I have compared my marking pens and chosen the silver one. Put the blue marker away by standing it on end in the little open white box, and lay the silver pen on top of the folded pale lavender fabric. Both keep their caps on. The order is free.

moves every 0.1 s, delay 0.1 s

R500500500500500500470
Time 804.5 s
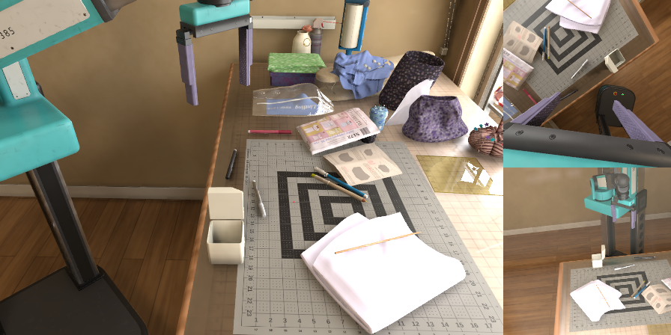C536 R483580427500600500428500431128e460519425

R504510499500503500500
R510526498499508499460
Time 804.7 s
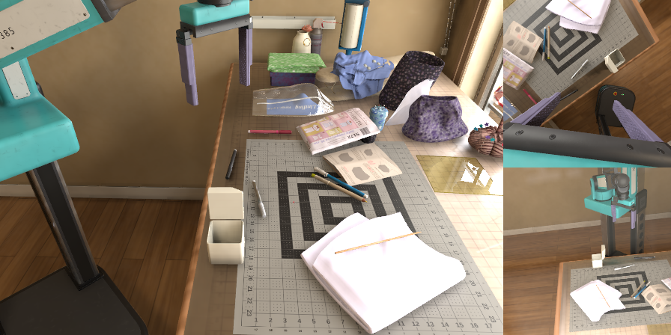C536 R483581427500600500427500432128e460520425

R517541497498513499460
R520550497498515499460
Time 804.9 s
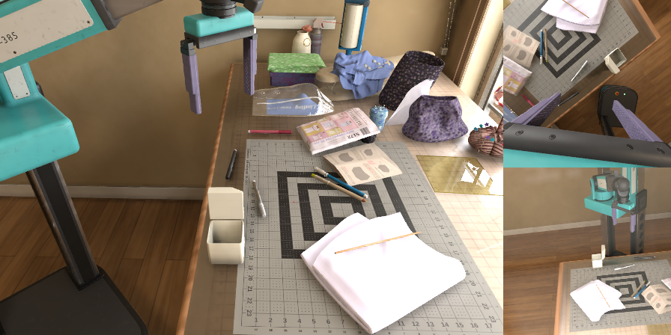C536 R487589427501600498421500439105e463527425

R521553497498516498460
R521553497498517498460
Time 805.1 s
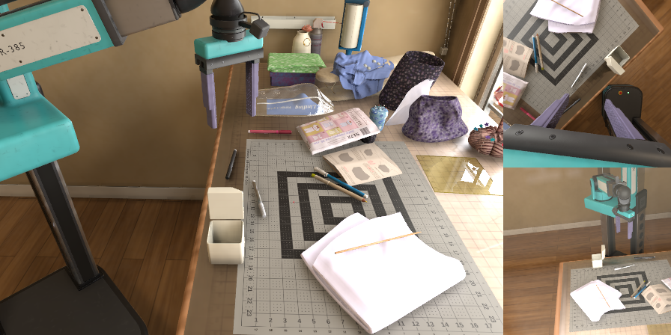C536 R491601426501600497414499448066e466536426

R521553497498517498466
R520553497498517498500
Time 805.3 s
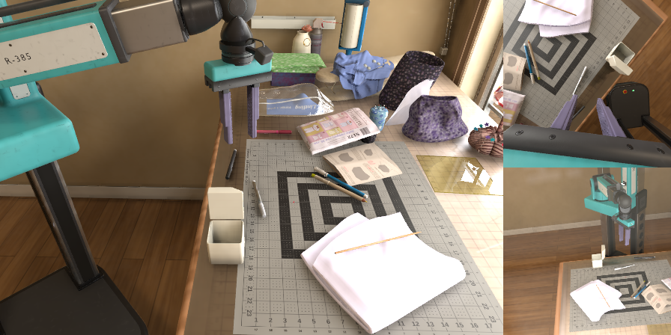C536 R495612426502600495408500460032e470545426

R519552496498516499500
R518551497498514499500
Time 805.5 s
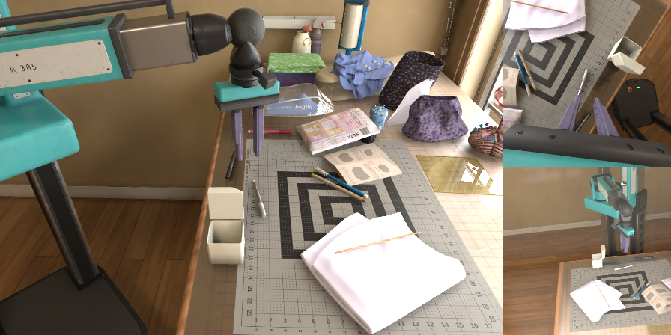C536 R499623425502600493404500471032e474555427

R515545497498511499500
R510536498498507499500
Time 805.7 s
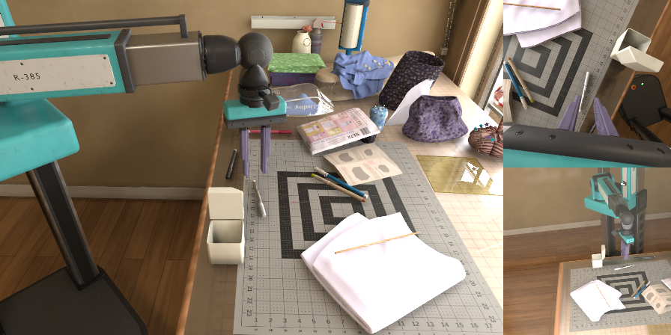C536 R503633424501600492402499479032e477563427

R505523498499504499500
hold
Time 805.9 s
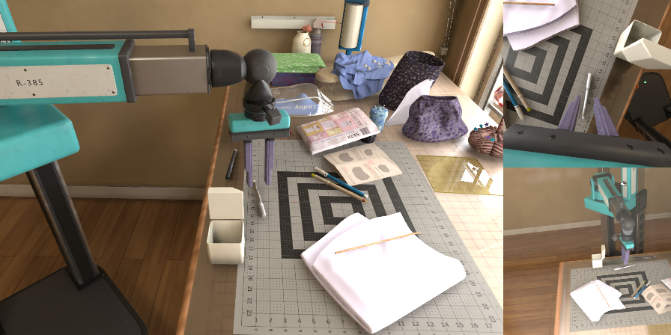C536 R504639424501600491402500483032e479568428

R500502500
hold
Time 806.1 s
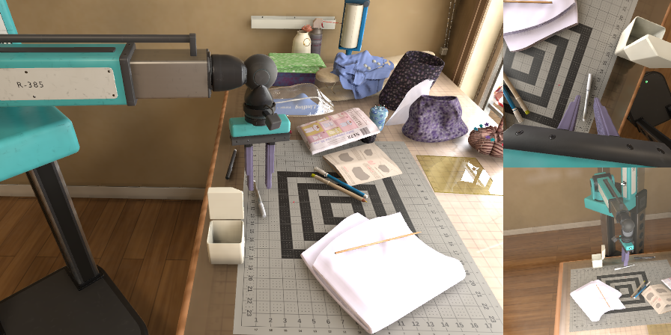C536 R504639424502600491401500483032e478569427

R500500500
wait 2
R500508501500499500500
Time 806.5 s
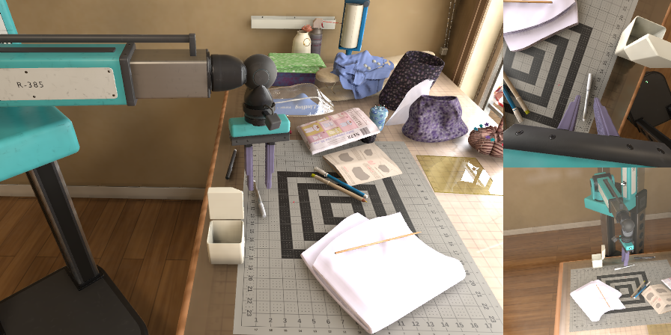C536 R504639424502600491401500483032e478569427

R499517503
R499520502500499500500
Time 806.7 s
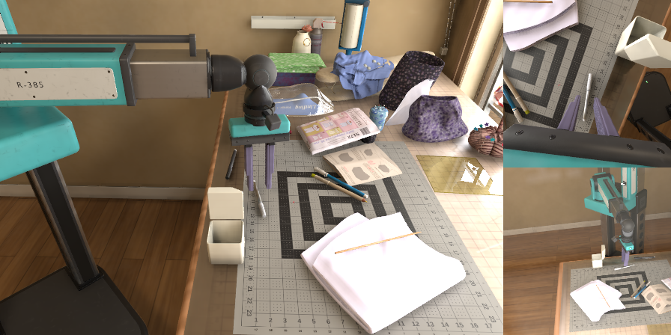C536 R504642424502600491402500482032e478571428

R500517501
R500512500
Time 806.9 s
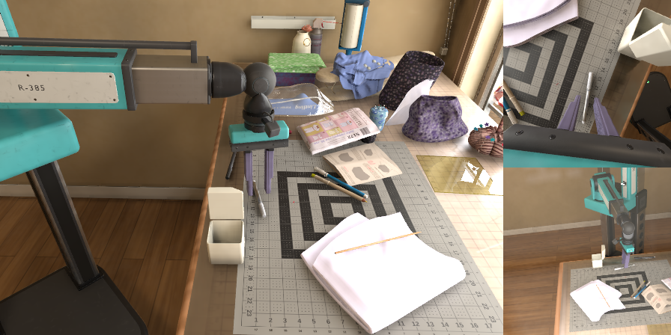C536 R504646424502600491402500482032e478575428

R500508500
R500504499
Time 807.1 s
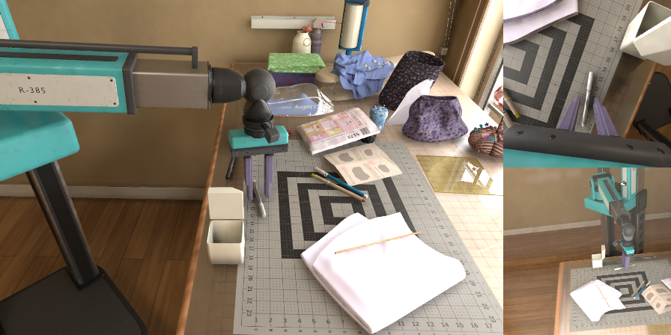C536 R504648425502600491402500481032e478576428

R500503499
hold
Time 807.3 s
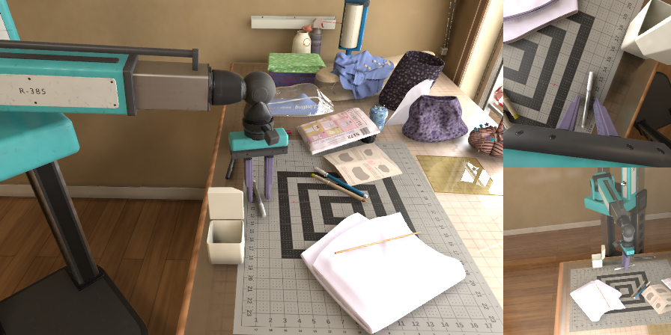C536 R504649424502600491402500482032e478577428

hold
R500501500500500500468
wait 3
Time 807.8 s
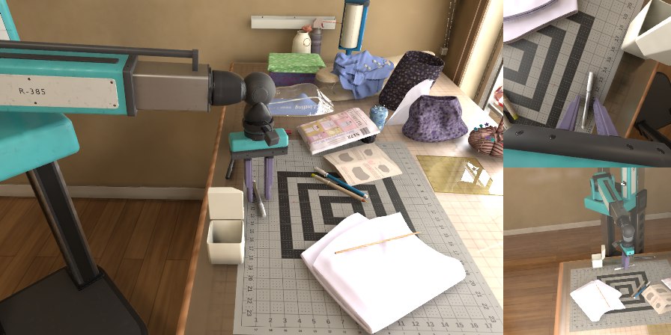C536 R504649424502600491402500482032e478577428

hold
hold
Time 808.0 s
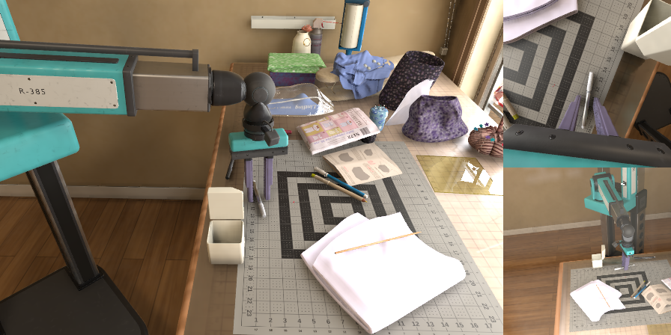C536 R504649424502600491402501481011e478577428

hold
hold
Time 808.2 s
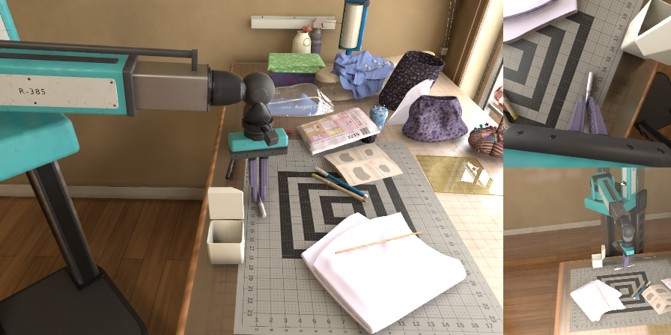C536 R504649424502600491402500481009e478577428

hold
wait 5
R505486495500498500500
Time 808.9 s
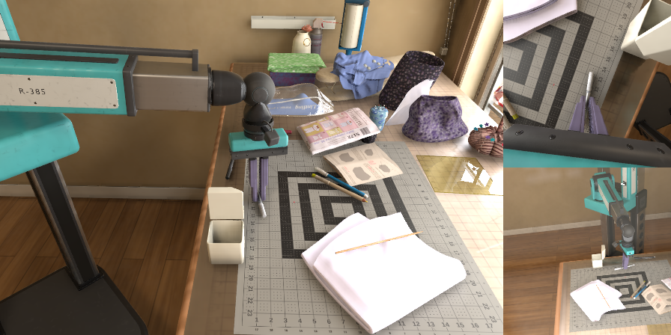C536 R504649424502600491402500482009e478577428

R511472489500496500500
R521468479500489500500
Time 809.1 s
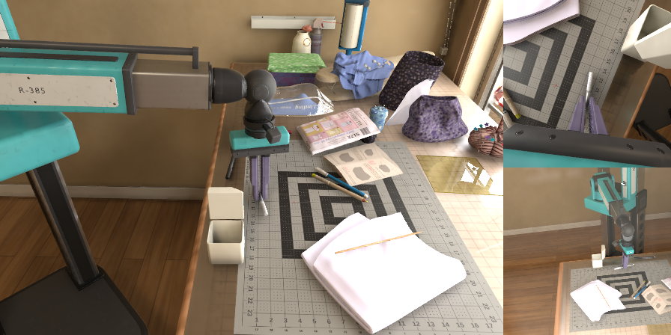C536 R506643422502600491402500479009e480572426

R530475471500481500500
R536483466500476500500
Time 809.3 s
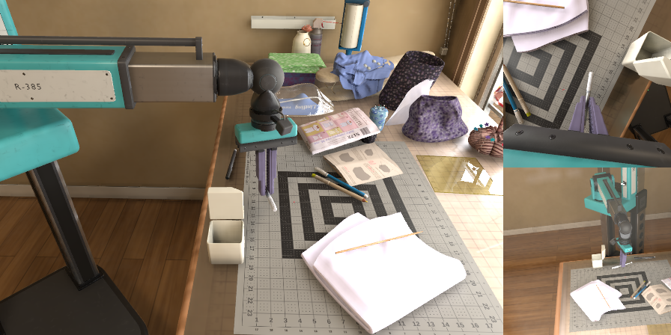C536 R512638417503600492406500466009e485567421

R537488464500475500500
R538491462500474500500
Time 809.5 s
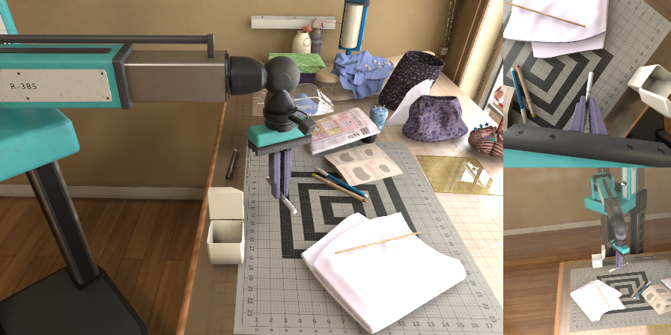C536 R519635409504600493414500450009e492565414

R538492462499473499500
R539493462499473499500
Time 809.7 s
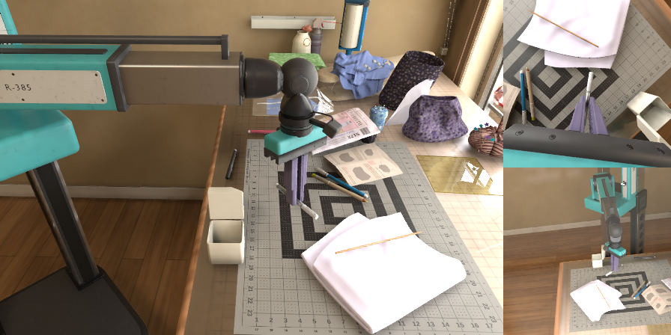C536 R528634401506600494425500434009e499564407

R539493463500474499500
R539495462500474500500
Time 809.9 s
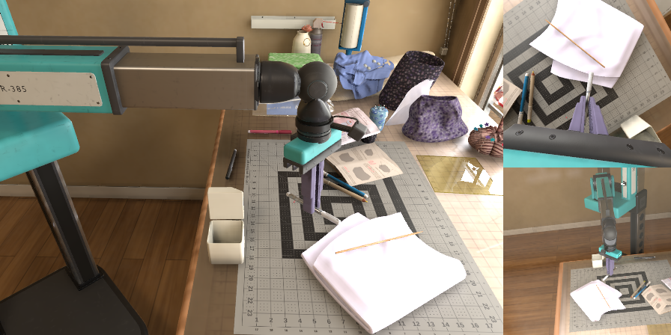C536 R536632393507600495439500421009e506562399

R540498462499474500500
R541500464499474499500
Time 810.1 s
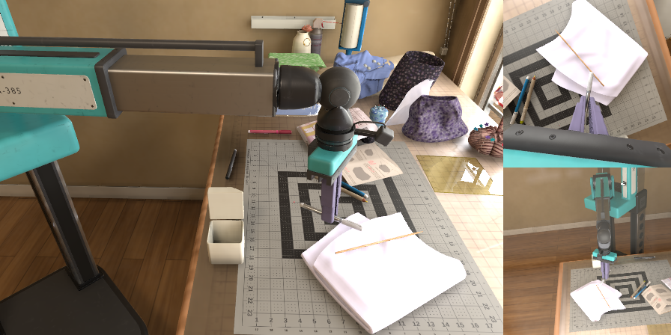C536 R544632385508600496455500411009e514562391

R541502465500474499500
R537505467500476499500
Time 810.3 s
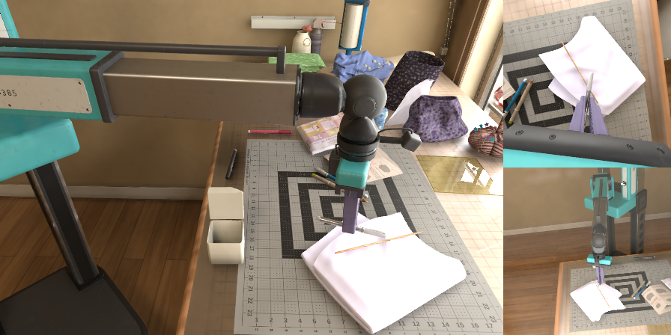C536 R553632378509600498472500404009e522562384

R531508470500479500500
R522511478500485500500
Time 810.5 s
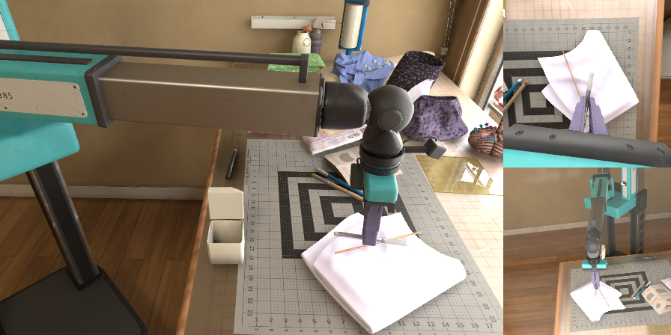C536 R560634372509600499488501401009e529564377

R514512485499491499500
R507508493499496499500
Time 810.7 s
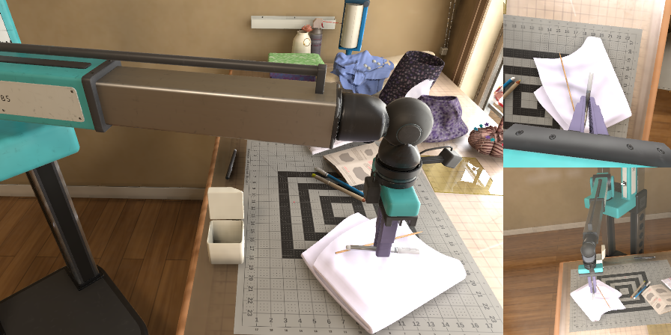C536 R563636368509600500495500400009e532566374

hold
hold
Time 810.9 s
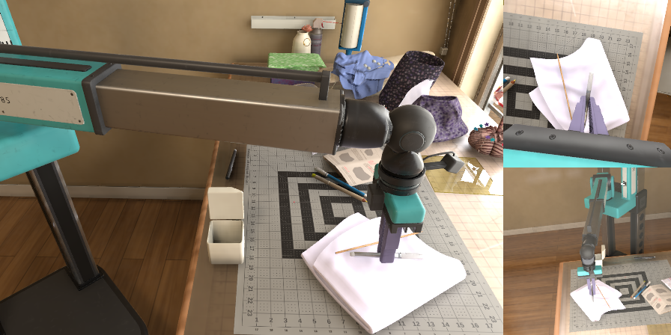C536 R564637368509600500496500400009e533567373

R500500500500500500500
hold
R500504500
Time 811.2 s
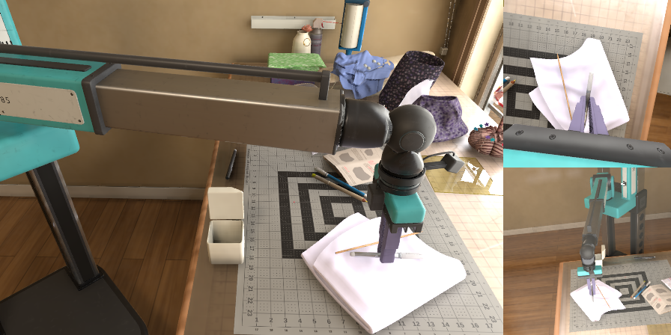C536 R564637368509600500497500400009e533567373

R500511499
R500515499
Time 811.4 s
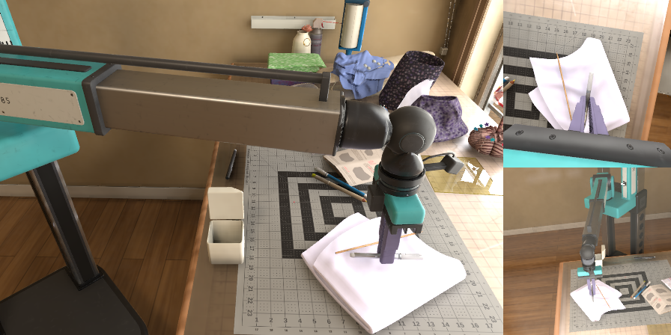C536 R564639368509600500496500400009e533568373

R501514500
R501510500
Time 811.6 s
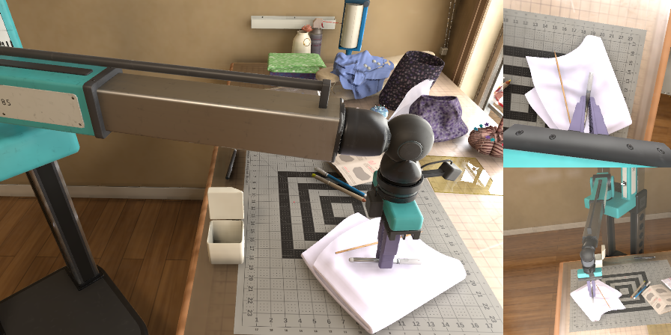C536 R564642368509600500496500400009e533571373

hold
hold
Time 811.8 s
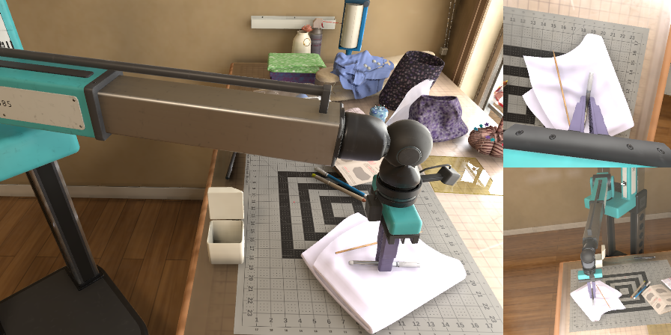C536 R564643368509600500496500400009e533572373

hold
R500499500500500500517
hold
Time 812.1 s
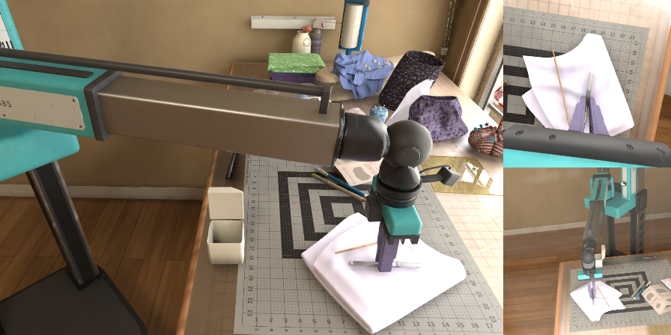C536 R564643368509600500496500400009e533572373

R500500500
hold
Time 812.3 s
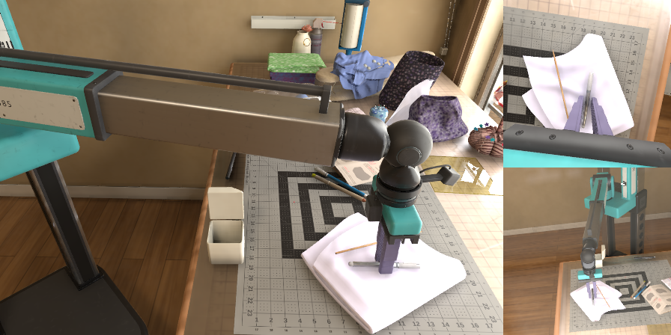C536 R564643368509600500496500400026e533572373

hold
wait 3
R499485507500501500500
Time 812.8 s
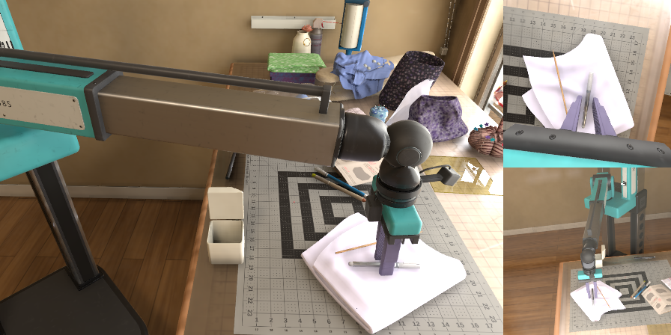C536 R564643368509600500496500400026e533572373

R498471517500503499497
R496470533500508497507
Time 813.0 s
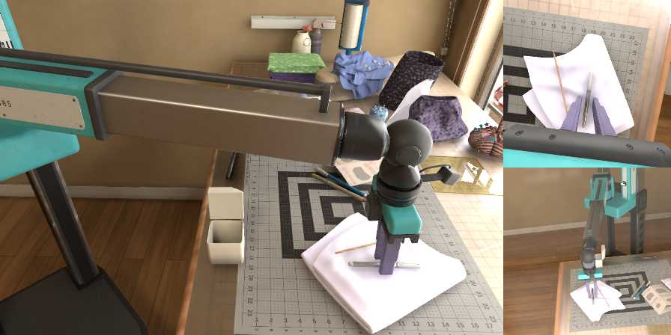C536 R564639369509600500495500400026e532567376

R494480547500513496505
R494489554499516495500
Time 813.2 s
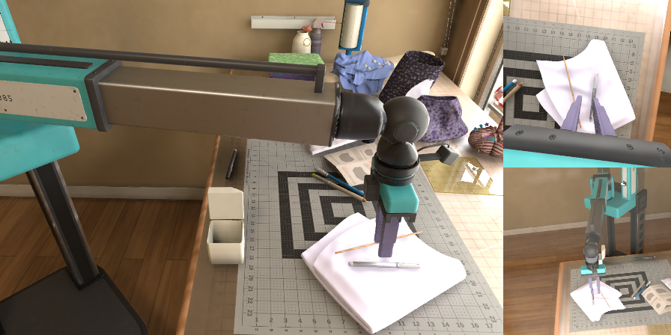C536 R563633377512599499488500401026e529563385

R495493556499517494506
R494496556498517494500
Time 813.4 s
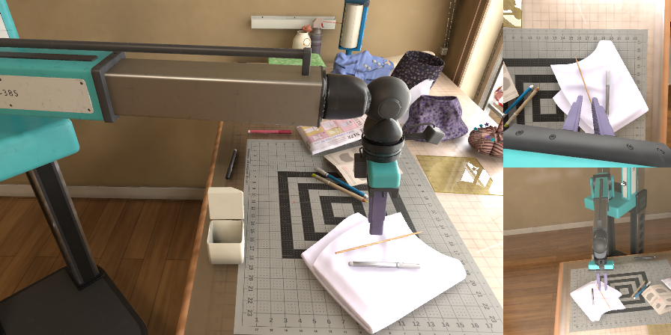C536 R561632389515599496476500403019e525562397

R494497556498517495500
R494500555498517495500
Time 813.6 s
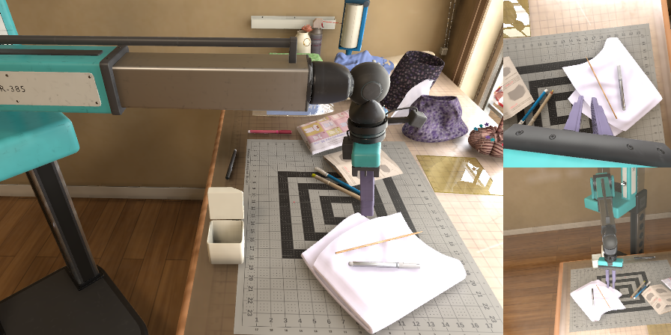C536 R560631400519598492465499407019e521562410

R495502554498517495500
R494503553498517495500
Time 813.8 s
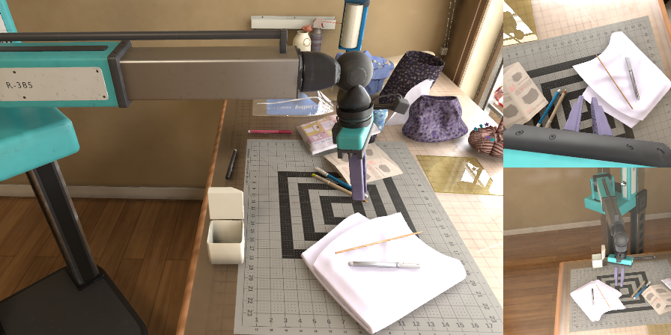C536 R559631412521597488453499412019e519563423

R493504553497517495500
R492508551497516496500
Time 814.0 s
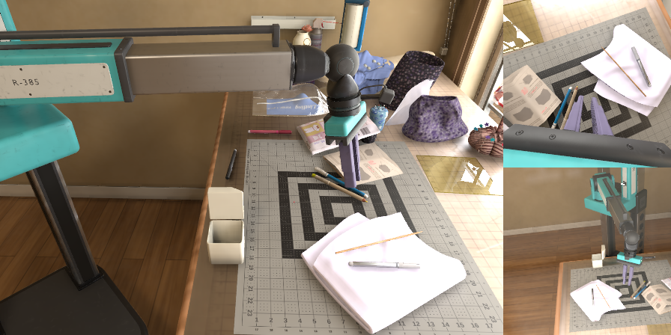C536 R558631423523596484442500418019e516564435

R493511547497514496500
R495514538498511497500
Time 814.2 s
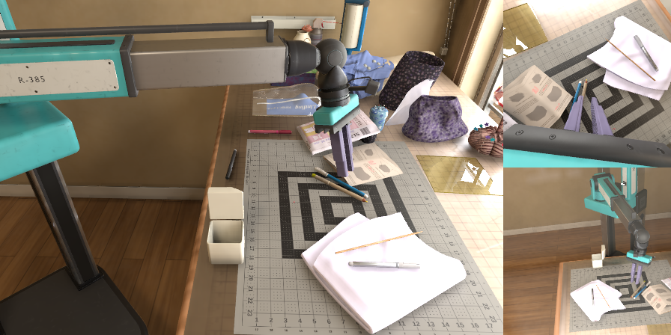C536 R556633434524595478434500425019e515567447

R496515528499508498500
R497511515
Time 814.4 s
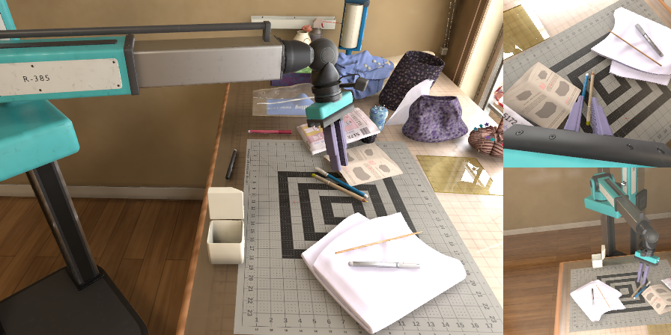C536 R555636441524594475428500430019e514570454

R498505505500501500500
R499500501
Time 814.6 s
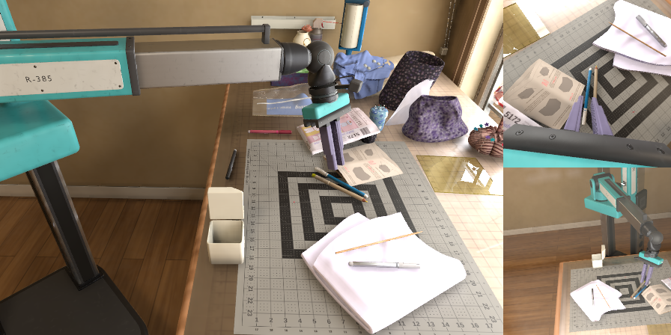C536 R554638443524594474427500432019e514572455

hold
hold
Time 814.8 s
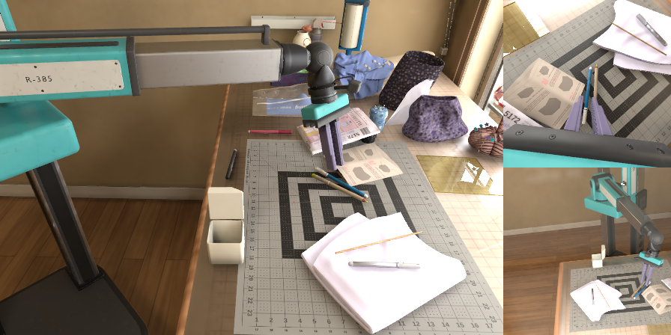C536 R554638444524594474427500432019e514571456

hold
R500509501
R500517502
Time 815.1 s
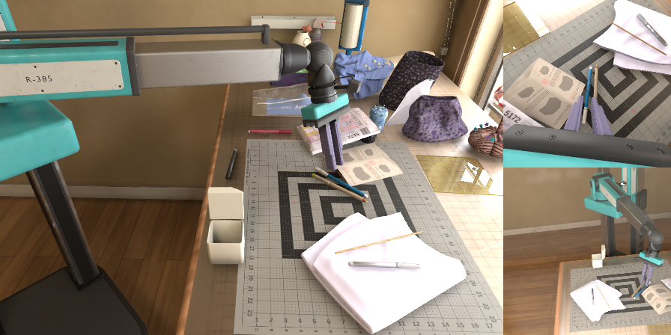C536 R554638444524594474427500432019e514572456

R501520502
R501517500
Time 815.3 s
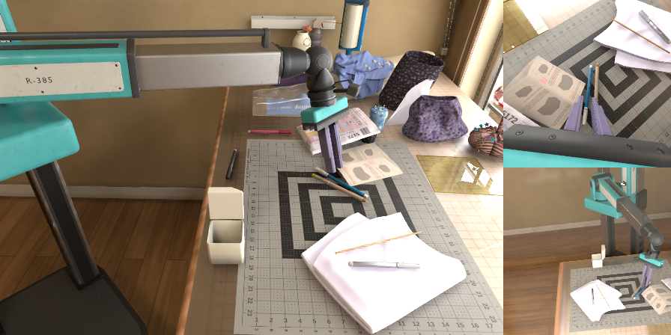C536 R554643444524594474427500432019e514576456

R500513499
R500508500
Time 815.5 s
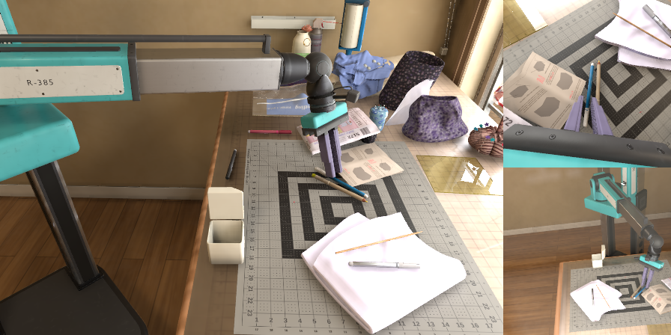C536 R554646444524594474427500432019e514579456

R500504500
R500502500
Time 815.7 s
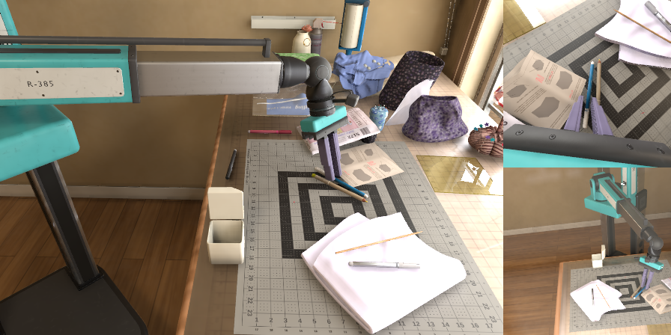C536 R554648444524594474427500432019e514580456

R500501500500499500481
hold
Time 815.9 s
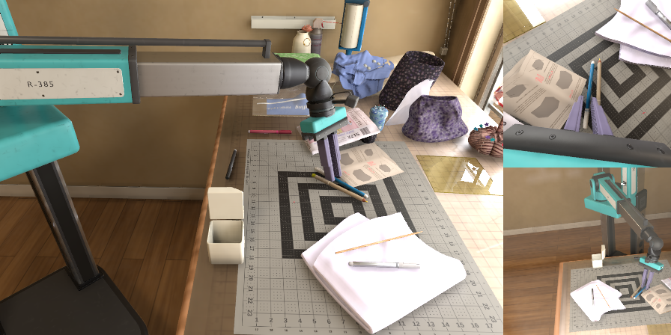C536 R554648444524594474427500432019e514580456

hold
hold
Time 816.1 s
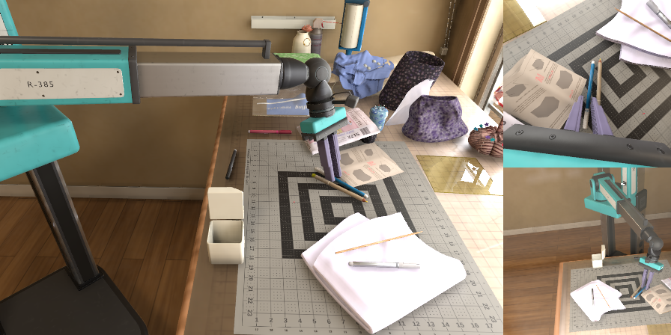C536 R554648444524594475427500431009e514580456

hold
hold
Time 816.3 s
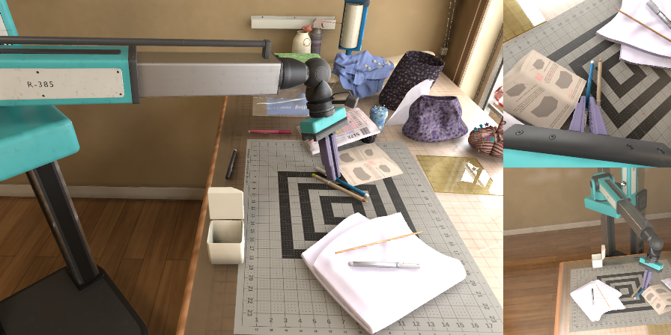C536 R554648444524594475427500431008e514580456

hold
hold
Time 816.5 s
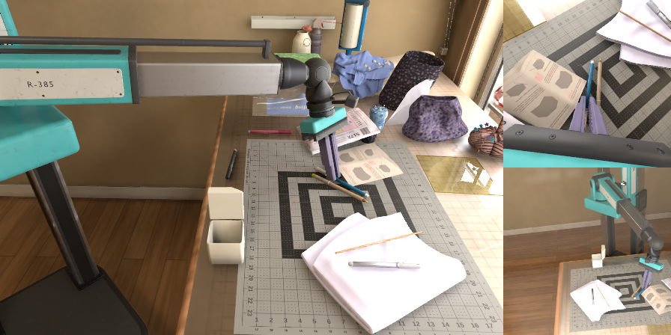C536 R554648444524594475427500431008e514580456

R498483495501501500500
R494466489502502501500
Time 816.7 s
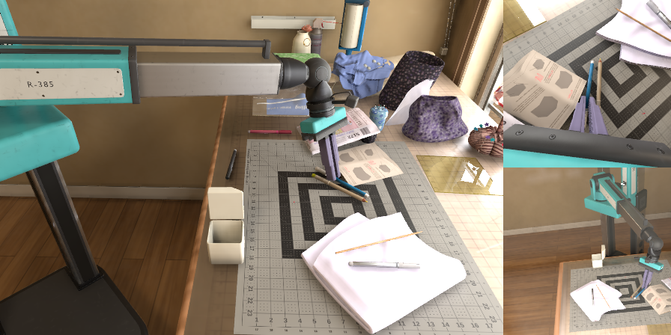C536 R554648444524594475427500431008e513578455

R485458481505505504500
R477460474509508508500
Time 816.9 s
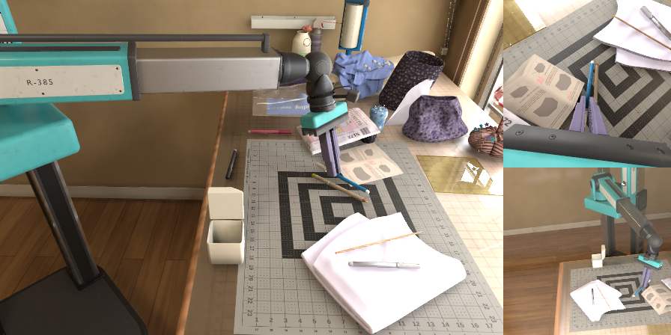C536 R552639441522595476426501433008e512569451

R473466468513512510500
R472471464516514511500
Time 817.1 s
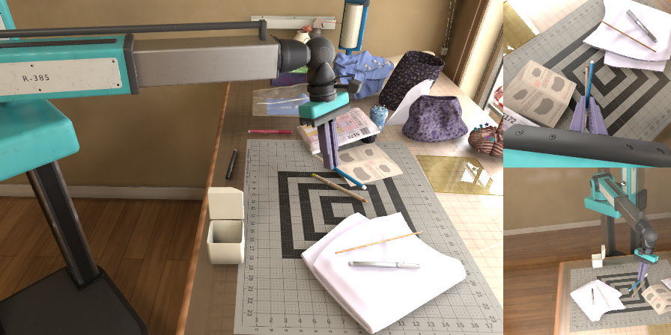C536 R547631436515597482421501438008e512561440

R472473464518515512500
R472473465520516511500
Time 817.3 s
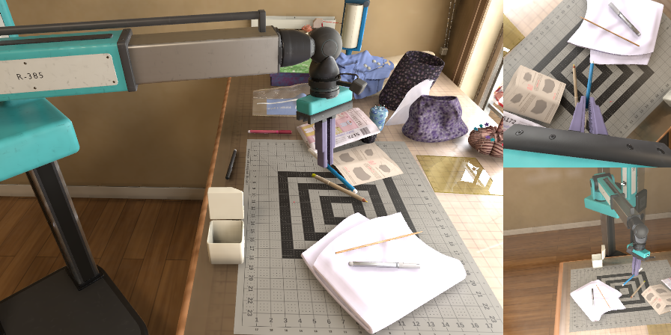C536 R541625428506600493415502447008e512555427

R471473466520516510500
R468474466521516509500
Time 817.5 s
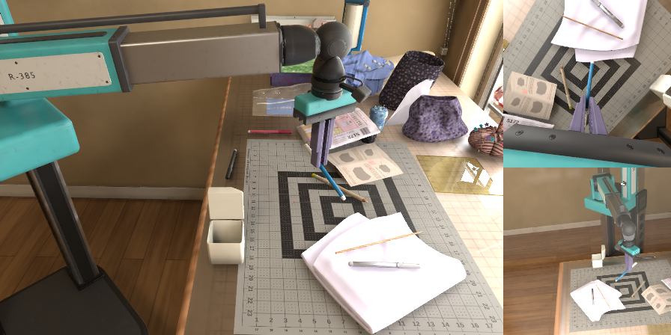C536 R535620421499600507409502458008e511551411

R466474467521516507500
R464475468522516506500
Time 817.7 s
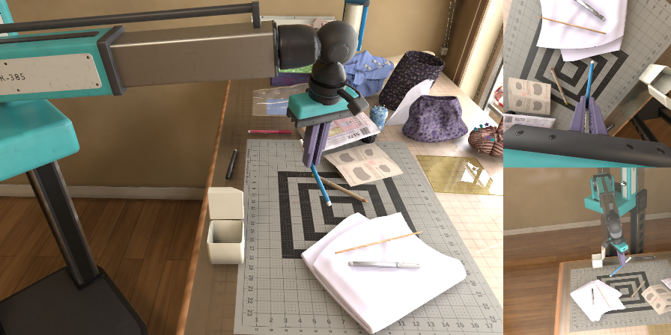C536 R528614414495597523405502469008e506548396

R463476469522516505500
R464478471523516503500
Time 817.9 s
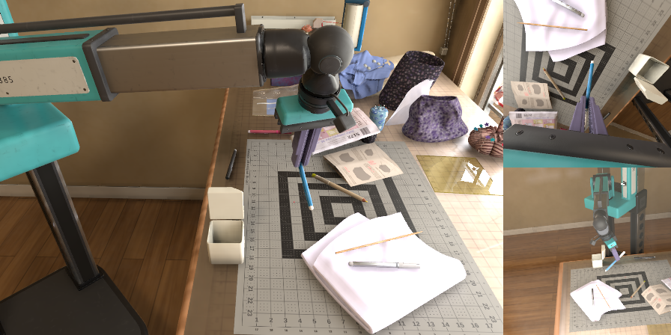C536 R521609407495592538402503481008e498547381

R462481473523516502500
R459484475523515501500
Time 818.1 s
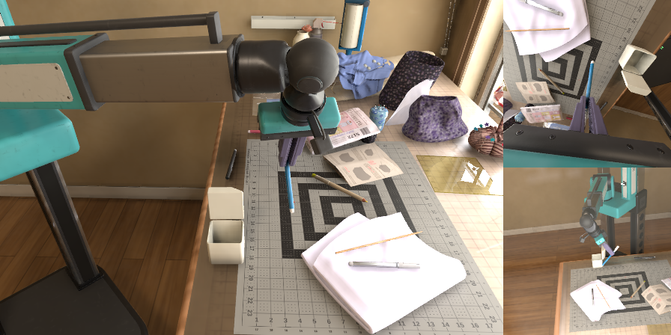C536 R513605401499585553400504493008e487548367

R459484476523515499500
R460485476522515497500
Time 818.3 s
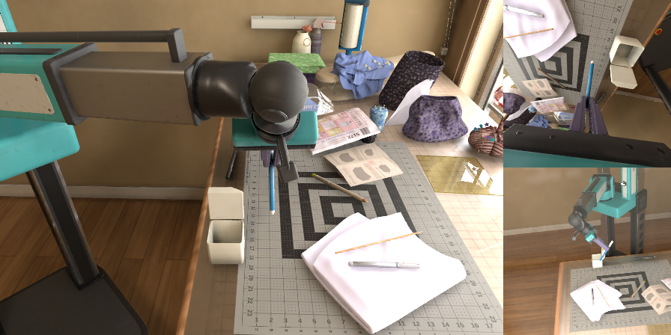C536 R504601396506575566400504505008e474552356

R462492476520514497500
R466501478518512497500
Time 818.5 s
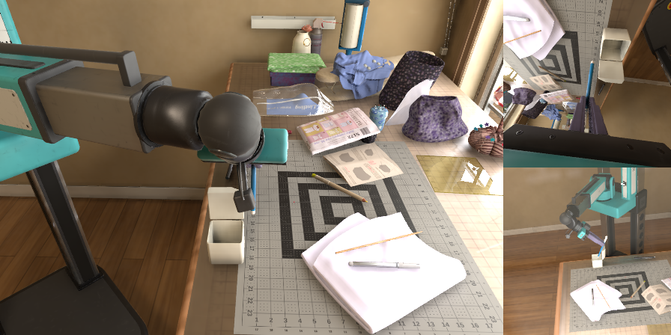C536 R496598391516563576402505517008e460557347

R475509483513509497500
R484513489508505498500
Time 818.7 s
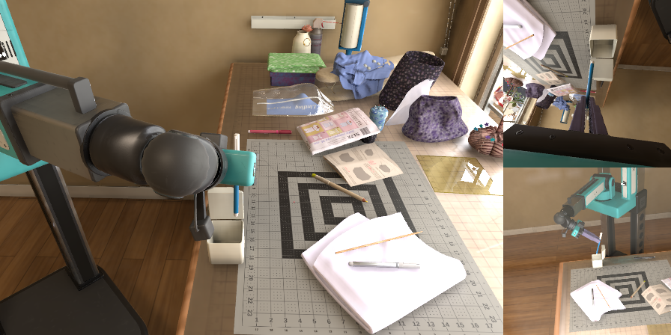C536 R489599387524553582403504526008e450564342

R492510495503502499500
hold
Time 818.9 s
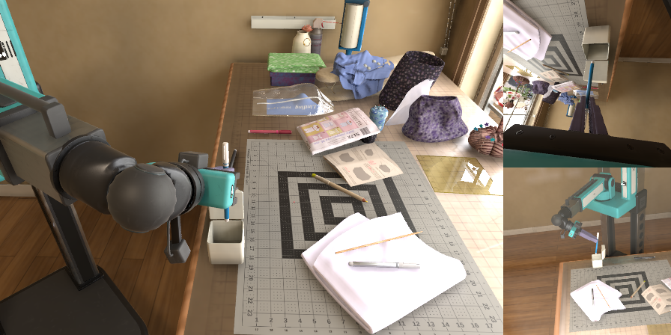C536 R487602385527548583404504529008e447568340

hold
hold
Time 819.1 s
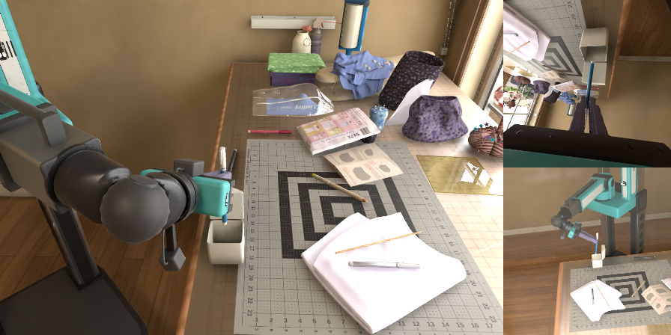C536 R486602385528548583404505529008e447567341

R500518500
R500535500
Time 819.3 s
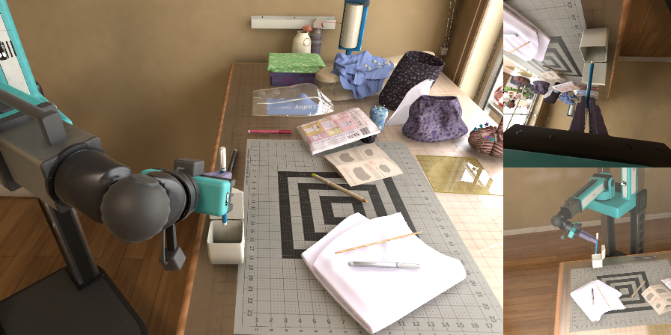C536 R486603385527549583404505529008e447569341

R500541500
R500536500
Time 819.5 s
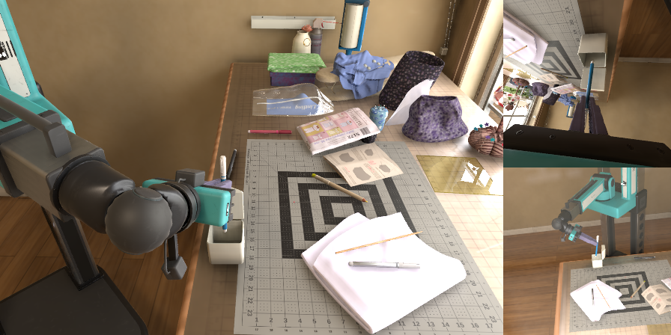C536 R486611385527548583404505529008e447577340

R500527500
R500519501
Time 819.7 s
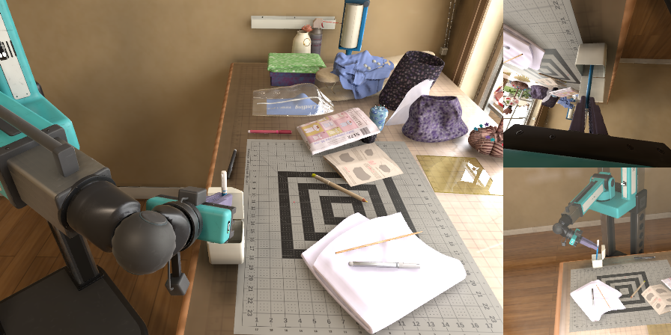C536 R486618385527548583404505529008e447582340

R500510501
hold
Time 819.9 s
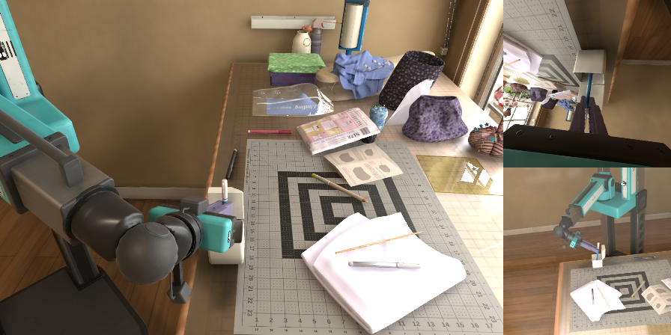C536 R486622385527548583404505529008e447584341

hold
hold
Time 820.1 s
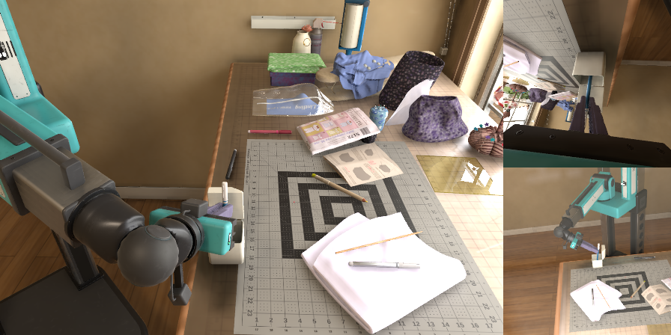C536 R486622385527549583404505529008e447584341

R500500500500500500520
hold
hold
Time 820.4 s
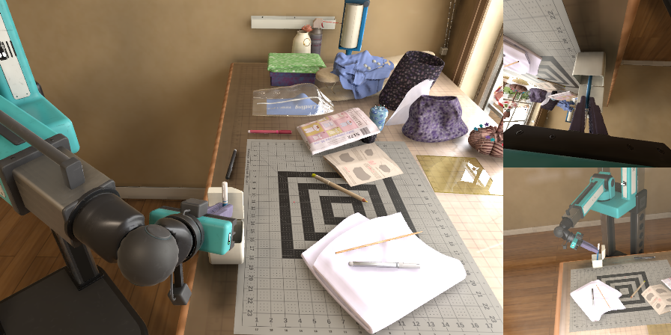C536 R486622385527549583404505529009e447584341

hold
hold
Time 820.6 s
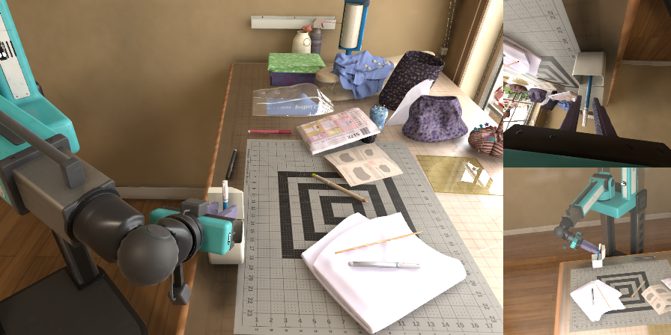C536 R486622385527549583404505529028e447584341

hold
R498496494
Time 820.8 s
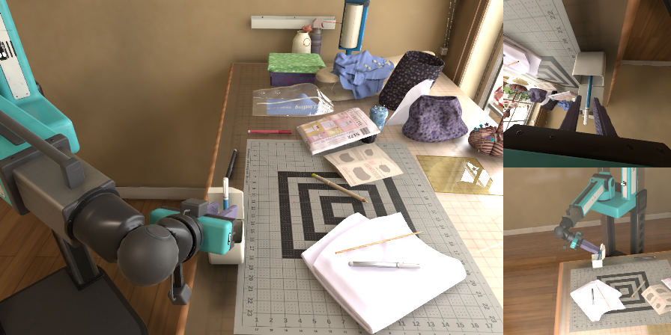C536 R486622385527549583404505529028e447584341

R495489485
R493481476
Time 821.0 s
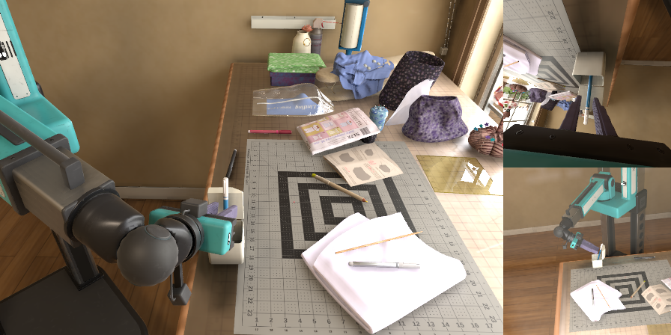C536 R486621384527549583404505529028e446582338

R491476470
R491476471
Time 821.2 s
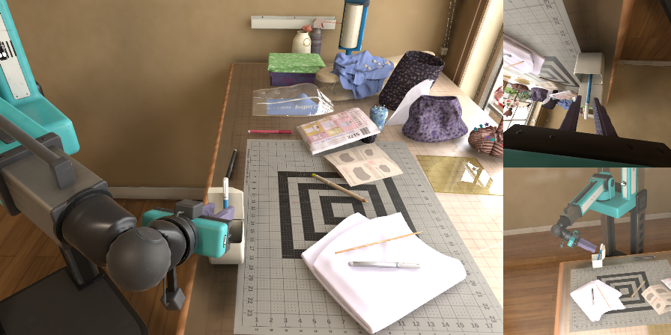C536 R484617378528549583404505529028e445578333

R493479475
R495486484
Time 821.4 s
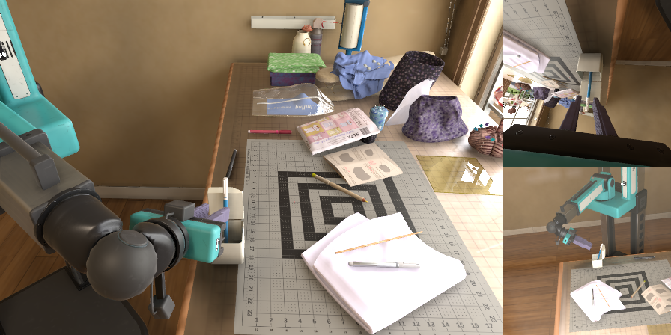C536 R482612372528549583404505529028e444574329

R498494493
hold
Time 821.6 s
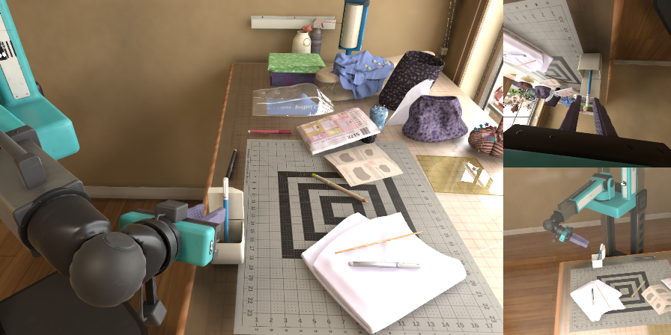C536 R481609369527549583404505529028e443573327

hold
hold
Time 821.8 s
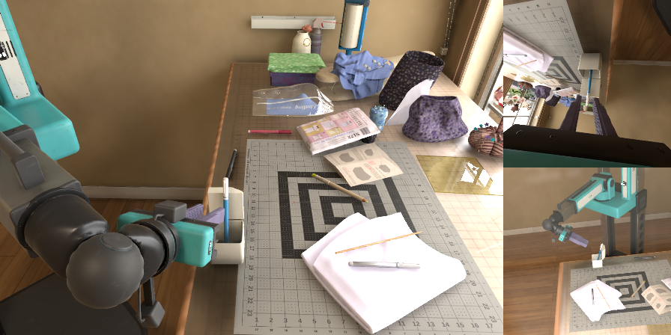C536 R481609369527549583404505529028e444573327

hold
hold
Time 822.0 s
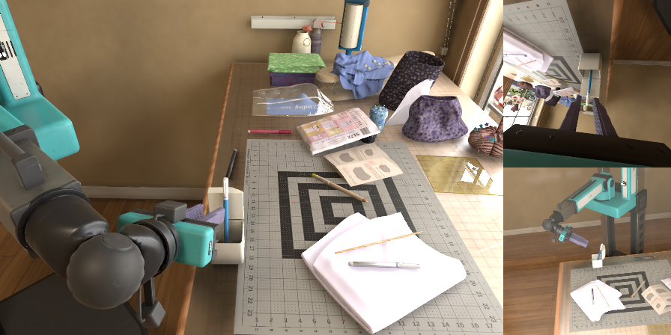C536 R481609369527549583404505529028e444573327

hold
hold
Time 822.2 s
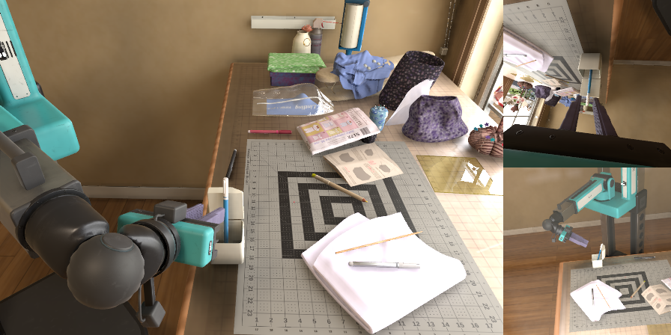C536 R481609369527549583404505529028e444573327

hold
hold
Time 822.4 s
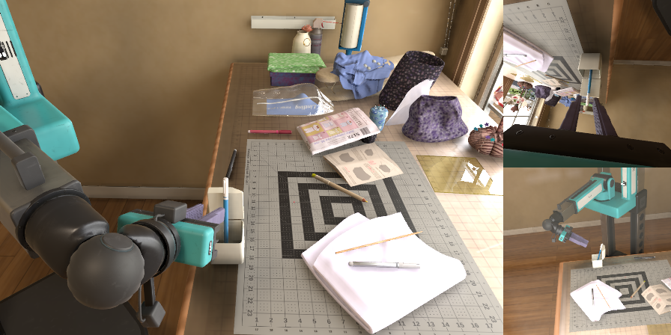C536 R481609369527549583404505529028e444573327

done
